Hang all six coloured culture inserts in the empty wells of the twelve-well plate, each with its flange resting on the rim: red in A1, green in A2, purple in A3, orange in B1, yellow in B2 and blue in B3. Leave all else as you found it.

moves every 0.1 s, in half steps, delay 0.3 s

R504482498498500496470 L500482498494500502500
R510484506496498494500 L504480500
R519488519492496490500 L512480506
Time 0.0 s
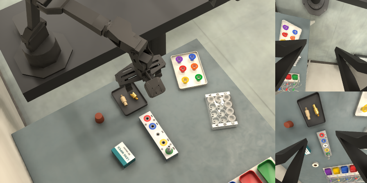C560 R479787417498600501586501551066 L548773492501600502587498550066

R536494543485492485500 L527478513
R555498568479486477500 L543472520494500502500
R567494581475478469500 L557468528
R574492585471474465500 L565468533
R571492579468474463500 L559470532
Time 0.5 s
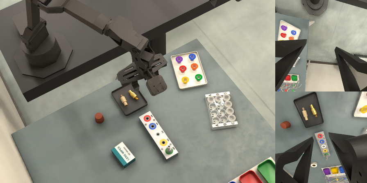C560 R482790421502600497585500553036 L550774493501600503587498550066

R567492573466474461500 L545472524
R565494571466474461500 L529476515
R565496573466474461500
R565510575468474463500 L508478504
R565528577469472465500
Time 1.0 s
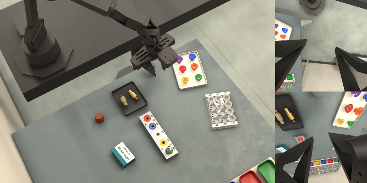C560 R496794437524595480574496567036 L560772498501600503586498550066

R559542572471474469500
R550556560475476475500
R536552543481480481500
R523540525487484486500
R512524512
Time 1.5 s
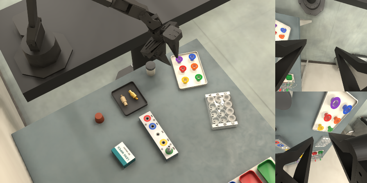C560 R507802451547582467563496578036 L560772499501600503587498550066

hold
hold
hold
hold
hold
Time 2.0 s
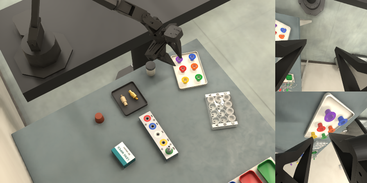C560 R509808454553578466557497582036 L560772499501600503587498550066

hold
R508486498500506496500
R512484492500510494500
R519492487498512496500
R530500489498508498500
R536508493498504502500
R536510495498500502500
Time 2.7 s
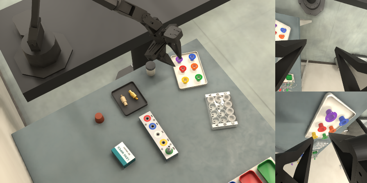C560 R509809453551578464560497580036 L560772499501600503587498550066

R534506497498498502500
R530502499498498502500
R526498499498498502500
R522492499
R518488499
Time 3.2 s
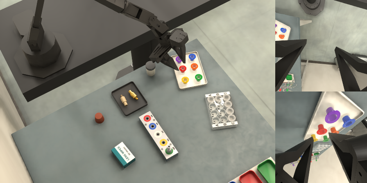C560 R513814451547580463562501579036 L560772499501600503587498550066

R516484499500500498500
hold
hold
R512478500500500494488
R512476502
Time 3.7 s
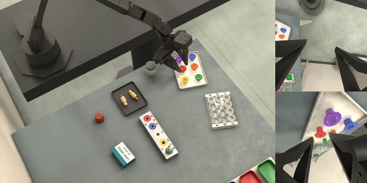C560 R514816451545581462561503579036 L560772499501600503587498550066

hold
R512474502
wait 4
R514462499500500490500
R516446497500500488500
R518424491
R523406479497500486500
R532402451498500488500
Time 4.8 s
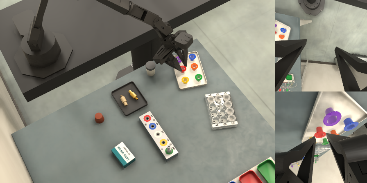C560 R514815451544581462562503579026 L560772499501600503587498550066

R541410422
R552424398498502488500
R561436381
R565458377498502488500
R563470375498502488500
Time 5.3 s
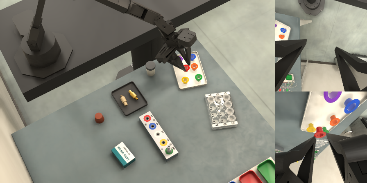C560 R518805443547580462560503580026 L560772499501600503587498550066

R563474373498502488500
R563476375496500488500
R563480379496500488500
R560486389
R550490408498502490500
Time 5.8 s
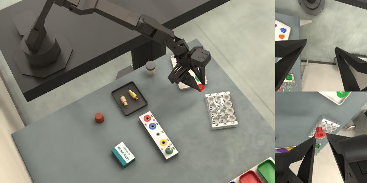C560 R529803419549578461560502580026 L560772499501600503587498550066

R541492426498502490500
R532488447
R523484463
R517476475
hold
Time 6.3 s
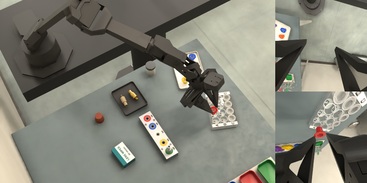C560 R537806402551576460560501580026 L560772499501600503587498550066

hold
hold
R508470492
hold
hold
R512482496498498494500
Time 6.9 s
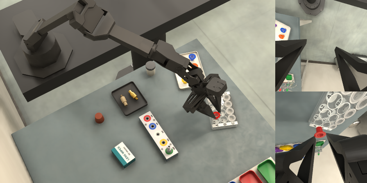C560 R538807400551576460561501580026 L560772499501600503587498550066

R516494497498496496500
R516504497500498498500
R514502495500500498500
R512498494500502498500
R510492494500504498500
R510488494502504498500
R510482494502504498500
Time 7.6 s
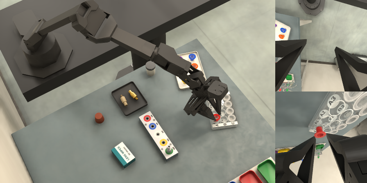C560 R539812401550578462560501580026 L560772499501600503587498550066

R512478494500504498500
R510474492500502498500
R512472494
hold
hold
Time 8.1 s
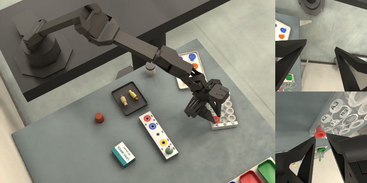C560 R539815400546580462562501579026 L560772499501600503587498550066

hold
R510470494
hold
hold
R510464494496500494505
R510458494496500492500
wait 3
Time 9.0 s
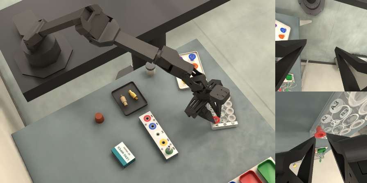C560 R539815400546581463562501578031 L560772499501600503586498550066

hold
R514438495496500490500
R514420495494500488500
R512404504
R509386518493498486506
R498382548495498486500
R485394581
R478412605
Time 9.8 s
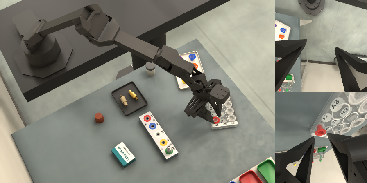C560 R538811400546580462562502578037 L560772499501600503586498550066

R473430619496494490500
R471446627
R469460627496494490500
R469472621
R470480611498494490500
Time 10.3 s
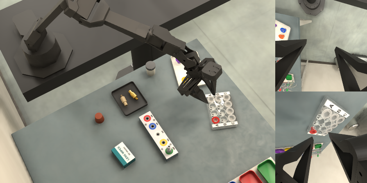C560 R532804419547580462562500578037 L560772499501600503586498550066

R478490589
R487496567
R494504542498496494500
R497506526498496496500
R503500514
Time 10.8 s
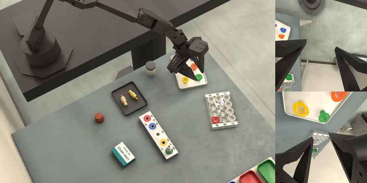C560 R526808439549579463561499579037 L560772499501600503586498550066

R504494508
hold
R504490506
hold
hold
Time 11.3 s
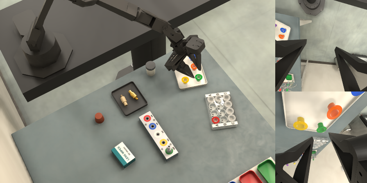C560 R525811442550579463560500580037 L560772499501600503586498550066

hold
R514494503500500498500
R520500501500500500500
R526504499500500502500
R528498499
R524494499500498500500
R522488499500498500500
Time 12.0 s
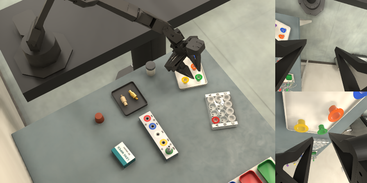C560 R525814442548580463560501580037 L560772499501600503586498550066

hold
hold
hold
R516478497500504496500
R518478497502506498500
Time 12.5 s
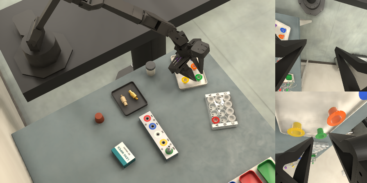C560 R527816442545582464560503580037 L560772499501600503586498550066

R518478497502506498500
hold
hold
R514478499500500496500
hold
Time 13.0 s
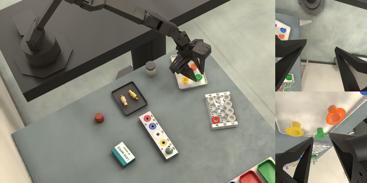C560 R527816442542583464562503578037 L560772499501600503586498550066

hold
R514476499502502496500
R514474499504506500500
R512474500
hold
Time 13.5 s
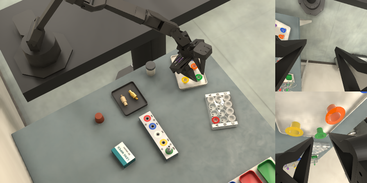C560 R528816442541584464563503578037 L560772499501600503586498550066

hold
hold
R514472499500500494488
R514468499498500492500
hold
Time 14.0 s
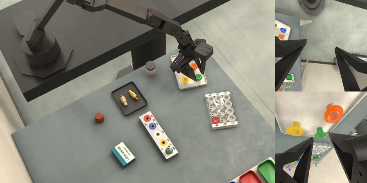C560 R527816442538585464565503576037 L560772499501600503586498550066

R514468499498500492497
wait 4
R514454499498500490500
R516438497498500488500
R520418491497500486500
R523398479
R532394453497498486500
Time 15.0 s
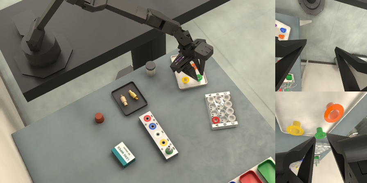C560 R527816442538585464565503576026 L560772499501600503586498550066

R539404422497496486500
R540422390497496484500
R539444370497496482500
R535474368497496484500
R533490377497496484500
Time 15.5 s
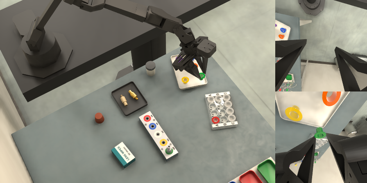C560 R531806436541584464563502578026 L560772499501600503586498550066

R532496399
R531496419497498486500
R528492443
R524486461
R521480475
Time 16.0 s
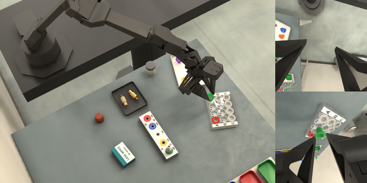C560 R535807413547581465560499580026 L560772499501600503586498550066

hold
hold
hold
hold
hold
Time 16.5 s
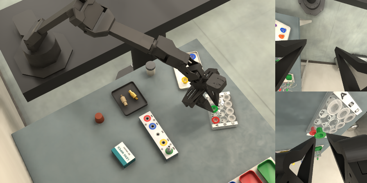C560 R538810408549580465560498580026 L560772499501600503586498550066

hold
R512480492498500496500
R512490494500502498500
R512496494500504500500
R510498494500504500500
R510492496500502500500
R510488498500500500500
R514480497500500500500
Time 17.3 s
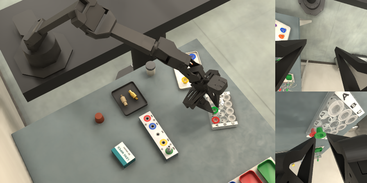C560 R538812407546582466561499579026 L560772499501600503586498550066

R514478497
hold
R514472497
hold
hold
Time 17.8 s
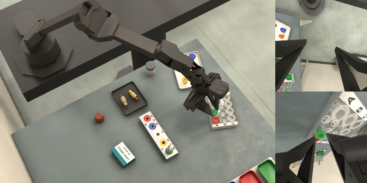C560 R537815407543584467562500578026 L560772499501600503586498550066

hold
hold
hold
R514472499498498498500
R514472499500498500500
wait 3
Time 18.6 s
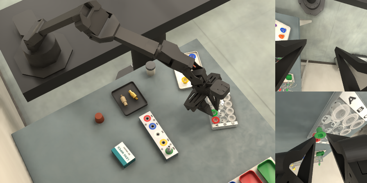C560 R538815407541585467562500579026 L560772499501600503586498550066

R512464498498500494505
R512458498496500492500
hold
hold
hold
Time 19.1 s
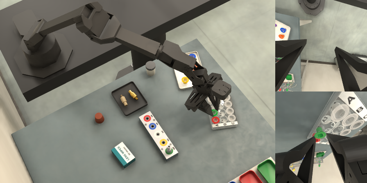C560 R538815407540586468562500579031 L560772499501600503586498550066

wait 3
R514442497496500490500
R516424499493500486500
R510406510
R503390524495498486506
R486388555496496488500
R469398583496494488500
R456416610493490486500
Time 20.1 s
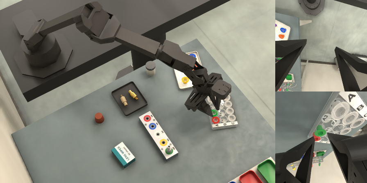C560 R538813407541585467562501578031 L560772499501600503586498550066

R451432626493488486500
R447446632493486486500
R443458632493486486500
R443468630493486486500
R443478626493486486500
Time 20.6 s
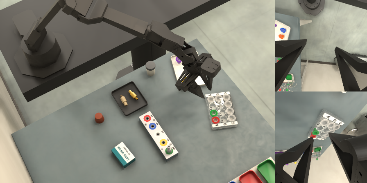C560 R529804424545583467559500580037 L560772499501600503586498550066

R447486622494486488500
R451494612494488488500
R460508596494488492500
R467522577
R480520551
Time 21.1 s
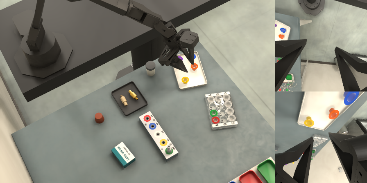C560 R517805449550581469554499584037 L560772499501600503586498550066

R489510530
R499498514498496496500
hold
hold
hold
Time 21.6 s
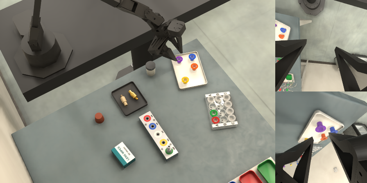C560 R510812462553579469551500586037 L560772499501600503586498550066

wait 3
R512496504500500498500
R520502501500500500500
R524504501500502502500
R526496501
R522492501500500500500
R518490501
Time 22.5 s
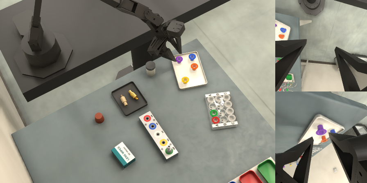C560 R511814462551580469550502586037 L560772499501600503586498550066

R516488501500500498500
hold
hold
hold
R514480499502504500500
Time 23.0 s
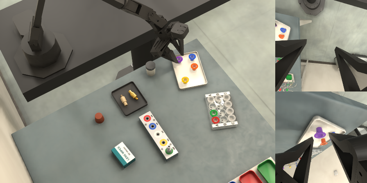C560 R512816462549581468551503586037 L560772499501600503586498550066

R514478499504508502500
R514478501504508502500
hold
hold
R512478502500500496488
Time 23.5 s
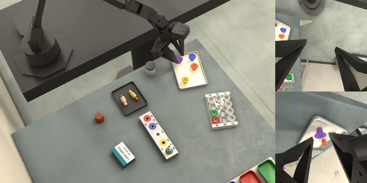C560 R512816461546583468553503585037 L560772499501600503586498550066

R512476502500498494500
hold
R514476501500498494497
hold
hold
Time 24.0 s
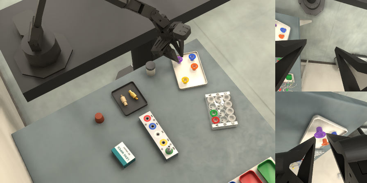C560 R512816461544584468555503584026 L560772499501600503586498550066

R512476500500500494496
R512476500500500492508
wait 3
R514466499500500492500
R516454497500500490500
R519428487500500488500
R527404471
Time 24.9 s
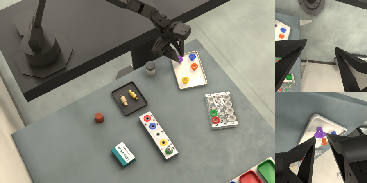C560 R512816461544584468554503584026 L561772499501600503586498550066

R543398436499504486500
R558412404
R569434377499508486500
R576456363500508488500
R576474361500508488500
R577478365500508488500
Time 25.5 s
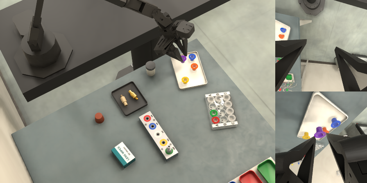C560 R517805453547582468554503584026 L560772499501600503586498550066

R569484373500508488500
R561490383500508488500
R552496400500506488500
R545498414
R535494437
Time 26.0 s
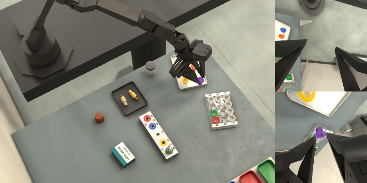C560 R530805427548580465558501581026 L561772499501600503586498550066

R530490455
R523482473
hold
hold
hold
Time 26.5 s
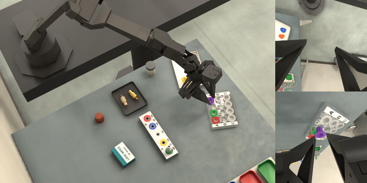C560 R536809414549580465560499580026 L561772499501600503586498550066

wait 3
R514476493498498494500
R516480497498496496500
R516486497498496498500
R514492495500498500500
R514494495
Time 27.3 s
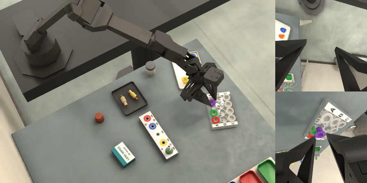C560 R536810413549580465559499581026 L561772499501600503586498550066

R514492495500500500500
R514488495500500500500
R514484495
R514480495500500498500
hold
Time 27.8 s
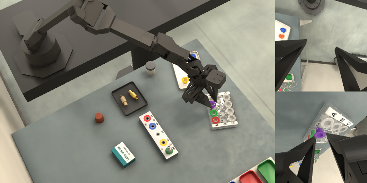C560 R537814413547582467559500581026 L561772499501600503586498550066

R512474494498500496500
R512474494498500496500
hold
hold
R512472496
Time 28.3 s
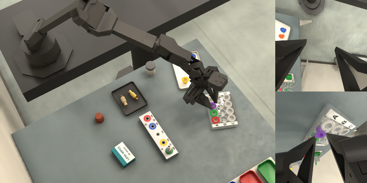C560 R537815413544583467559500581026 L561772499501600502586498550066

hold
hold
R512472496498500496500
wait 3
R512472498500498496500
R512472498500498498500
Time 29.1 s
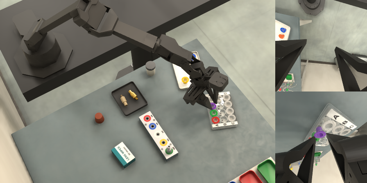C560 R537815413543584467559501580026 L561772499501600502586498550066

hold
R512472496
hold
hold
R512466496498500494510
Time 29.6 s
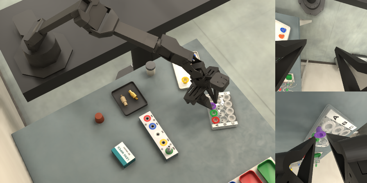C560 R537815413542585469559501581026 L561772499501600502586498550066

R512462496498500492505
hold
R514462495
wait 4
R516444493496500490500
R518426493496500488500
R514408503
R511394518495498486506
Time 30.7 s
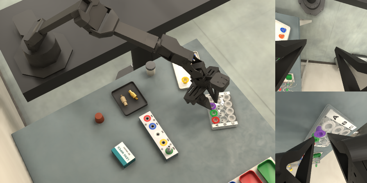C560 R537815413541586469559501581031 L561772499501600502586498550066

R502382546
R489388579493496484500
R474410607493494484500
R467430623491490484500
R463448628491490484500
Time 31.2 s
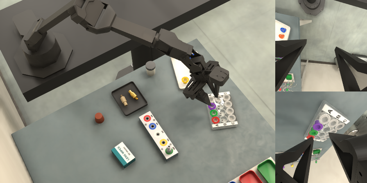C560 R536807417543584468560500580037 L561772499501600502586498550066

R461464624491490484500
R465478614
R468490601493492486500
R473506581496492490500
R479518563
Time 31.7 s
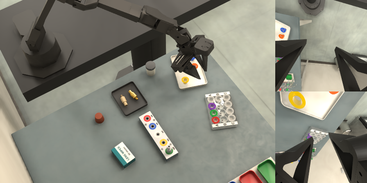C560 R527804441548581467557500582037 L561772499501600502586498550066

R488516541496494494500
R497504524
hold
hold
hold
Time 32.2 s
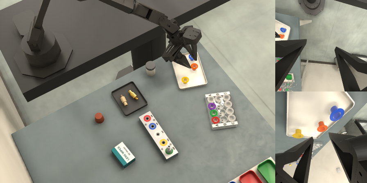C560 R522812453551580467554500584037 L561772499501600502586498550066

hold
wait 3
R514492501500500498500
R520496501500500500500
R526498499500500500500
R528494499500500500500
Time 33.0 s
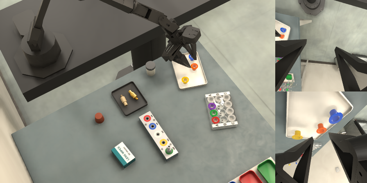C560 R522812454551579467554501584037 L561772499501600502586498550066

R524490499500500500500
R520488499
hold
R516482499500500496500
hold
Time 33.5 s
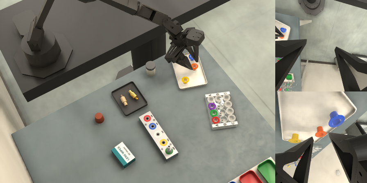C560 R524815454548581467554503584037 L561772499501600502586498550066

R514478499
R514476499500500494488
R512474500
R512470500
R512470500500500494497
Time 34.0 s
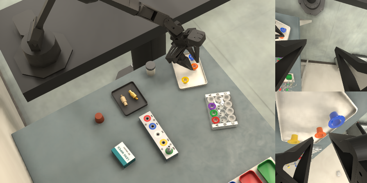C560 R524816454547582467554503584026 L561772499501600502586498550066

hold
R512470500500500492496
R512470500500500492508
hold
R512468500
R512458498500500490500
R514444497
R518424489500500488500
R523406477
R534404449498502488500
R545414420
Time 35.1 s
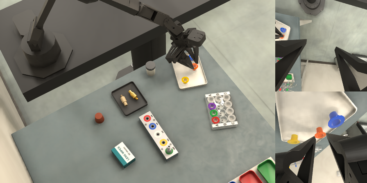C560 R524815454547582467554503584026 L561772499501600502586498550066

R550428392498506488500
R553444376499508486500
R551464370500508488500
R551470368500508488500
R551474372500508488500
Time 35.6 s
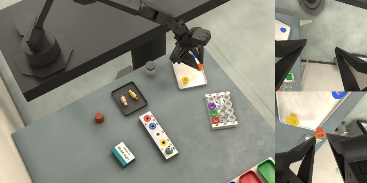C560 R530805443549580466554503584026 L561772499501600502586498550066

R553478376497506486500
R549482384498506488500
R546484392498504488500
R538486408498504490500
R535488425498504490500
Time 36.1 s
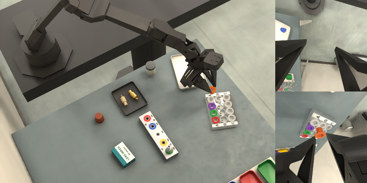C560 R538805418550578464558500582026 L561772499501600502586498550066

R528486445
R522482461
R517476475
hold
hold
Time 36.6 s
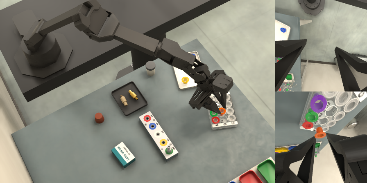C560 R544809403551577462560499580026 L561772499501600502586498550066

hold
hold
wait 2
R510478494498500496500
R512488496500500498500
R514494495500502500500
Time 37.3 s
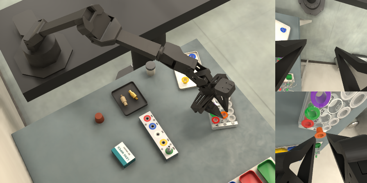C560 R545809402551577463560499580026 L561772499501600502586498550066

R514494493500502500500
R514490493500502500500
R512486494500502500500
R512480496500502500500
R512474496
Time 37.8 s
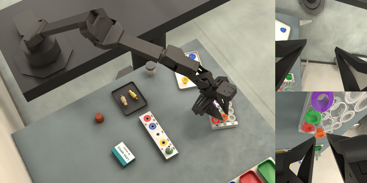C560 R545813401548580463561500579026 L561772499501600502586498550066

hold
hold
R512468498498498494500
hold
hold
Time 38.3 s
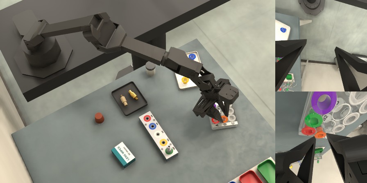C560 R545815401545581464562500578026 L561772499501600502586498550066

hold
hold
R512470496498500496500
R512472498498498498500
hold
R512470498498498496500
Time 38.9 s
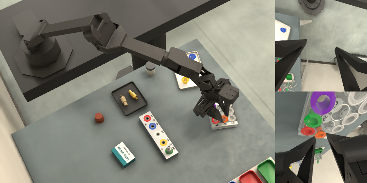C560 R545815401545582464562500579026 L561772499501600502586498550066

hold
hold
R512462498498500492510
R512456498496500492505
R512454498
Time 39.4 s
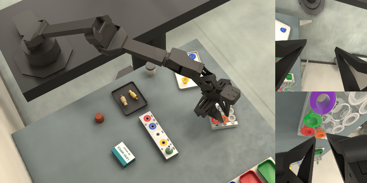C560 R546815401544583465561501579026 L561772499501600502586498550066

hold
R512454498
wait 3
R514464497498500494500
R514470497500500496500
R514476497500498498500
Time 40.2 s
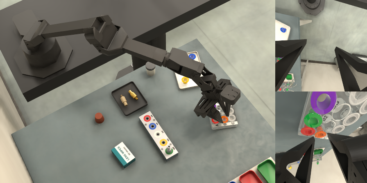C560 R545815401544583465561501579031 L561772499501600502586498550066

R512480500500498498500
hold
hold
hold
R510468498498500494494
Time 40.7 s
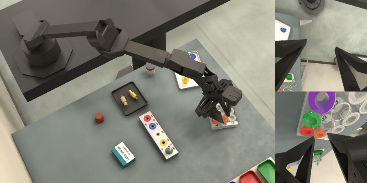C560 R546816401542584466561501579031 L561772499501600502586498550066

hold
hold
R510468496498498494497
hold
R510468496498498494496
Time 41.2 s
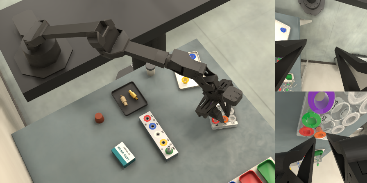C560 R546816401542584466562501579026 L561772499501600502586498550066

R510468496496500494508
hold
hold
R512446496496500490500
R514426495495500486500
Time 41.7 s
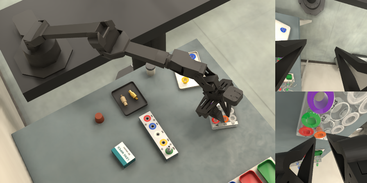C560 R546816401542584466561501579025 L561772499501600502586498550066

R514422495491498482500
R508424498491498480500
R506442496491498484500
R508462496496500492500
R510470494498502498500
R510470494500502500500
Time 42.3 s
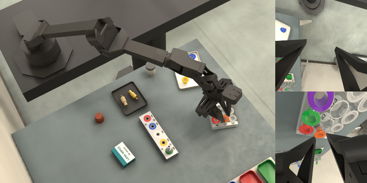C560 R546814401545582465560501580026 L561772499501600502586498550066

hold
hold
hold
hold
hold
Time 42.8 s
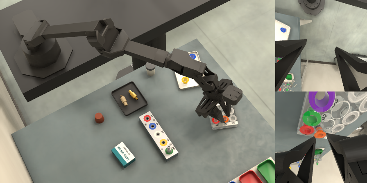C560 R546815401542584466561502579026 L561772499501600502586498550066

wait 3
R510468498498500496500
hold
R508468498
hold
hold
R510460496496500492510
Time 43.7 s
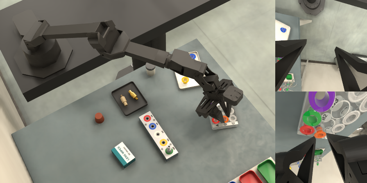C560 R546815401541584466562502579026 L561772499501600502586498550066

R510452496496500492505
hold
R510452496
R512450496
hold
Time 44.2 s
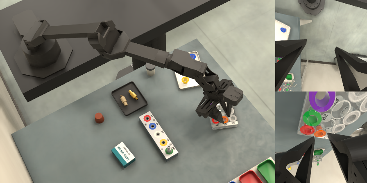C560 R546815401541585466562502579031 L561772499501600502586498550066

hold
hold
hold
R514436495496500490500
R514410495493500486500
R508396506
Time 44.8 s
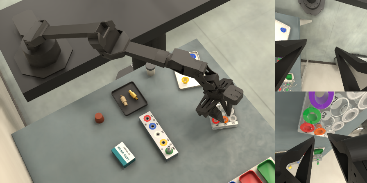C560 R546814400541584465562502579031 L561772499501600502586498550066

R497392520496498488506
R482384545
R465390571493500486500
R448412594493500486500
R432434611493498486500
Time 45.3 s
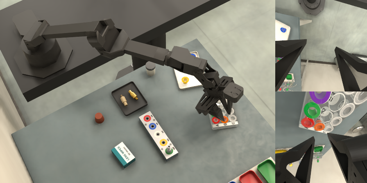C560 R545808401542584465562502578037 L561772499501600502586498550066

R421452615493496486500
R413460614493498486500
R414472608
R422486603494498488500
R438502589
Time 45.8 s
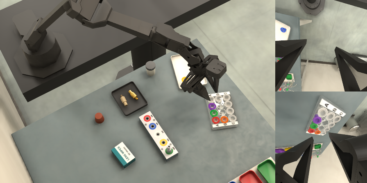C560 R532802420545582463563500577037 L561772499501600502586498550066

R453514570494496490500
R468520545
R481522527496496494500
R493510514498496496500
R500498508
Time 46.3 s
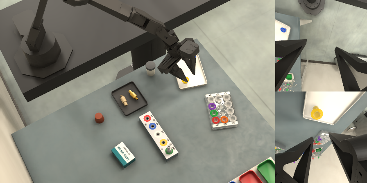C560 R517808438546580461564500577037 L561772499501600502586498550066

hold
R504490504
hold
hold
hold
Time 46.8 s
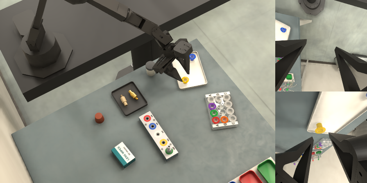C560 R515812440547579461563500578037 L561772499501600502586498550066

R512494502
R520498499500498500500
R522500499500498502500
R524494497
R520490497500500500500
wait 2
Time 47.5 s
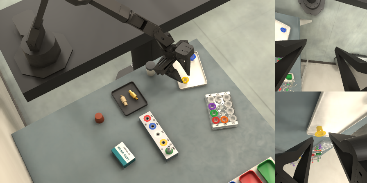C560 R516815440545581462563502578037 L561772499501600502586498550066

R514482497
R514480497498500496500
hold
hold
R514478499500498494488
R514474499
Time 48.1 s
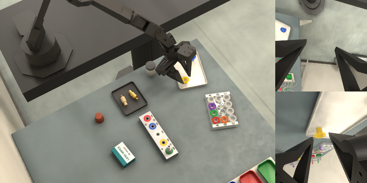C560 R516816440543582462563503578037 L561772499501600502586498550066

hold
R512474500498500494497
hold
R512474500498500494496
R514474501500500494508
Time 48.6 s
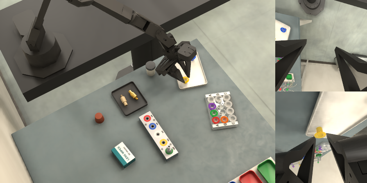C560 R516816440543582462563503578026 L561772499501600502586498550066

R514474501
hold
hold
R516462499498500490500
R518448497498500488500
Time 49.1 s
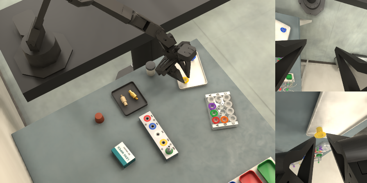C560 R516816439543582462563503577025 L561772499501600502586498550066

R523424487
R533400473
R554394446497498486500
R575404417
R588424398497500484500
R594454390497500486500
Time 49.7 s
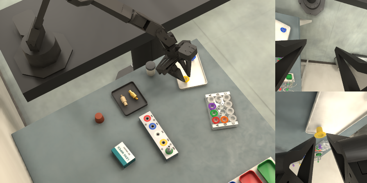C560 R518811438543582462562504578026 L561772499501600502586498550066

R596478392498498488500
R598488396497498486500
R584496408498498488500
R569498423
R550496442498500490500
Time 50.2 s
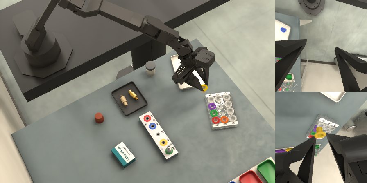C560 R534804420549579462560501580026 L561772499501600502586498550066

R536490460
R525482475
hold
hold
hold
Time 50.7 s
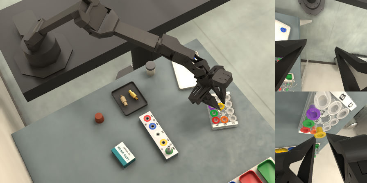C560 R544809408551577462560500580026 L561772499501600502586498550066

hold
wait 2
R512478494498498496500
R514488495500498498500
R514494495500500500500
R512496494500502500500
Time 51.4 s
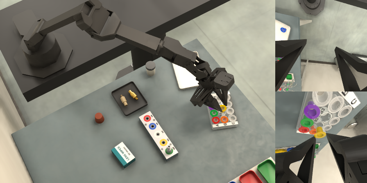C560 R544810408551577462560500580026 L561772499501600502586498550066

R512490494500504500500
R514484493500502500500
R514478495500502498500
R512476498500500498500
hold
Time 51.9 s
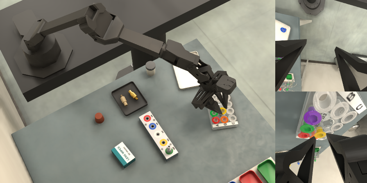C560 R545814407547580463561501580026 L561772499501600502586498550066

hold
hold
hold
hold
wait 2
R512462498498500492510
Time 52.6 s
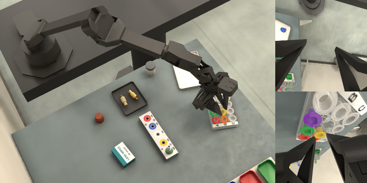C560 R545815407545582464561501579026 L561772499501600502586498550066

R510454498498500492505
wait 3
R512452496
hold
R512452496
hold
hold
R514432497496500488500
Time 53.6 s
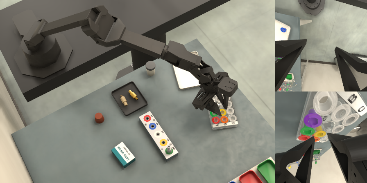C560 R545815407545582464561501579031 L561772499501600502586498550066

R516414499495500486500
R512396510
R505380524496498488506
R492378556496496488500
R478392591496492488500
R467414617496490488500
R461434634496486488500
R456448638496486490500
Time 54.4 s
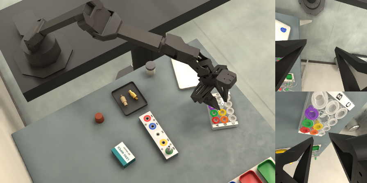C560 R542806413546581464561501579037 L561772499501600502586498550066

R454456638496486490500
R451460634498486490500
R451466630498484490500
R455474624498486490500
R461486614498488490500
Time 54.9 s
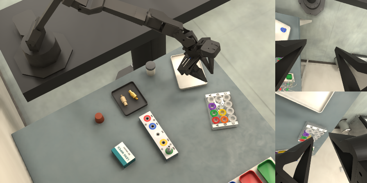C560 R532804439550580467555500584037 L561772499501600502586498550066

R470506595498490492500
R479522575498490494500
R488520549
R495512530
hold
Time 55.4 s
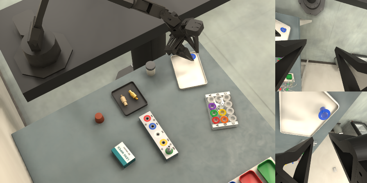C560 R524809461553580471549500587037 L561772499501600502586498550066

R502498510498498498500
hold
hold
hold
hold
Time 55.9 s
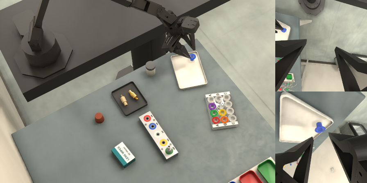C560 R522812464554579471548500588037 L561772499501600502586498550066

hold
R512494504
R520498501500500500500
R524500501500500502500
R524494501
R520490499500500500500
R518488499
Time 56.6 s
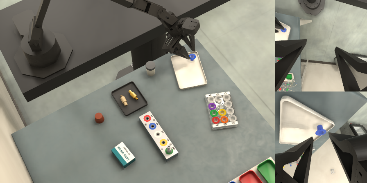C560 R523814464552580470548502588037 L561772499501600502586498550066

R516484499500500498500
hold
hold
R514476499500500494488
R514472499
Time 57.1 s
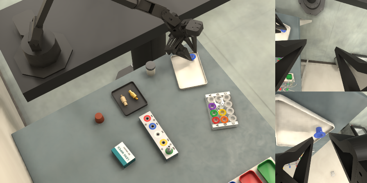C560 R524816464549582470548503588037 L561772499501600502586498550066

hold
R514472499500500494497
hold
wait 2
R514472501500498492496
R514472501500498492508
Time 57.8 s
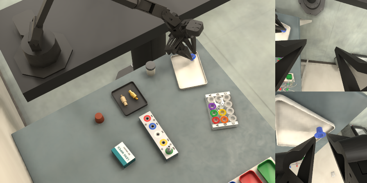C560 R524816464549582470548503588026 L561772499501600502586498550066

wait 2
R514460501500500490500
R516448501
R520424493500502488500
R527402479
R540396444499504486500
R548408404499508486500
R557426372499512486500
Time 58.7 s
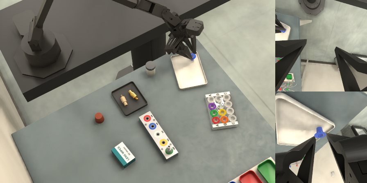C560 R524813464549582470548504588026 L561772499501600502586498550066

R562442357499514486500
R562466355500514488500
R560476359498514488500
R559486366498514488500
R553492376498512488500
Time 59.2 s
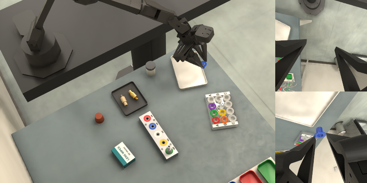C560 R533804442551579467553502585026 L561772499501600502586498550066

R548496392498510488500
R540496412
R533492435498504490500
R526486455
R521480473
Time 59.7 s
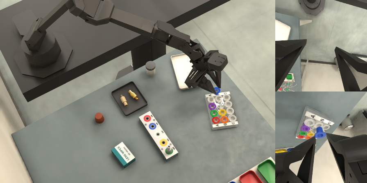C560 R542808419551577462559501581026 L561772499501600502586498550066

hold
hold
hold
hold
hold
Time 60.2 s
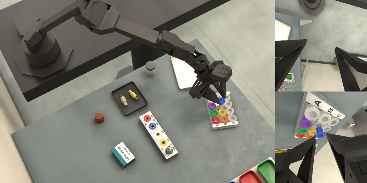C560 R544810415551577462560500580026 L561772499501600502586498550066

hold
R510478494498502496500
R510488496500504498500
R512494494500504500500
R512492496500504502500
R514488497500502500500
R514484497500500500500
R514480499500500500500
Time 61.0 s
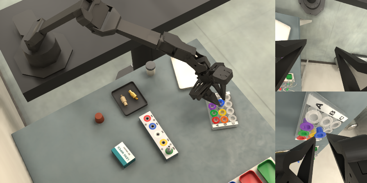C560 R544813414548579462561501579026 L561772499501600502586498550066

R514478499
hold
hold
hold
hold
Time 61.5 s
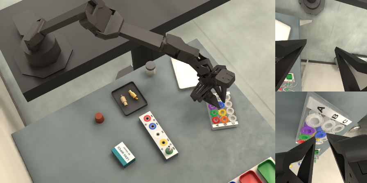C560 R544815414545581462562502578026 L561772499501600502586498550066

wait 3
R514470499500498496500
R514470501500498498500
R512470500500498498500
hold
hold
R512464498498498494510
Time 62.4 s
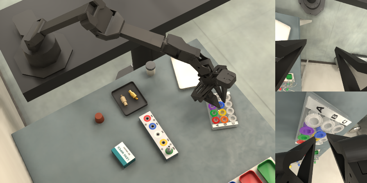C560 R544815414543582463562503578026 L561772499501600502586498550066

R514458495498500492505
hold
hold
hold
R512462496
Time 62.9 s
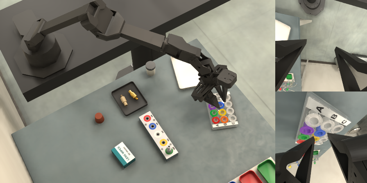C560 R544815414543582463562503579031 L561772499501600502586498550066

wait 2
R516440495496500488500
R518420495495500486500
R516396499
R510376508495498486536
R493362522496498488500
R473366537
R462388546498498492500
R462406544
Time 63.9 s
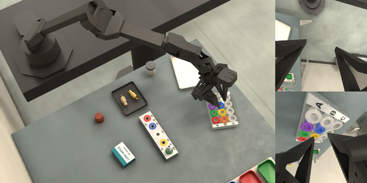C560 R544810414543582463562502578061 L561772499501600502586498550066

R471422533
R479430521498500492500
R490440512
hold
hold
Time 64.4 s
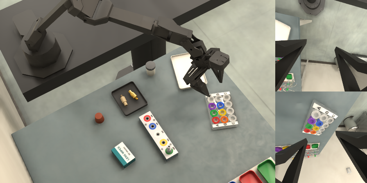C560 R536799421543582463562502579066 L561772499501600502586498550066

R504448504
hold
hold
hold
hold
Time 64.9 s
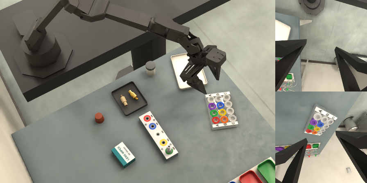C560 R535798422543583463562503579066 L561772499501600502586498550066

hold
hold
hold
hold
hold
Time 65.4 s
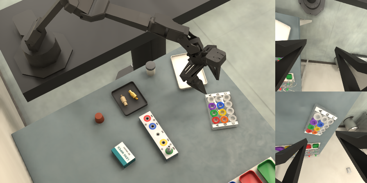C560 R535798422543583463562503579066 L561772499501600502586498550066

done
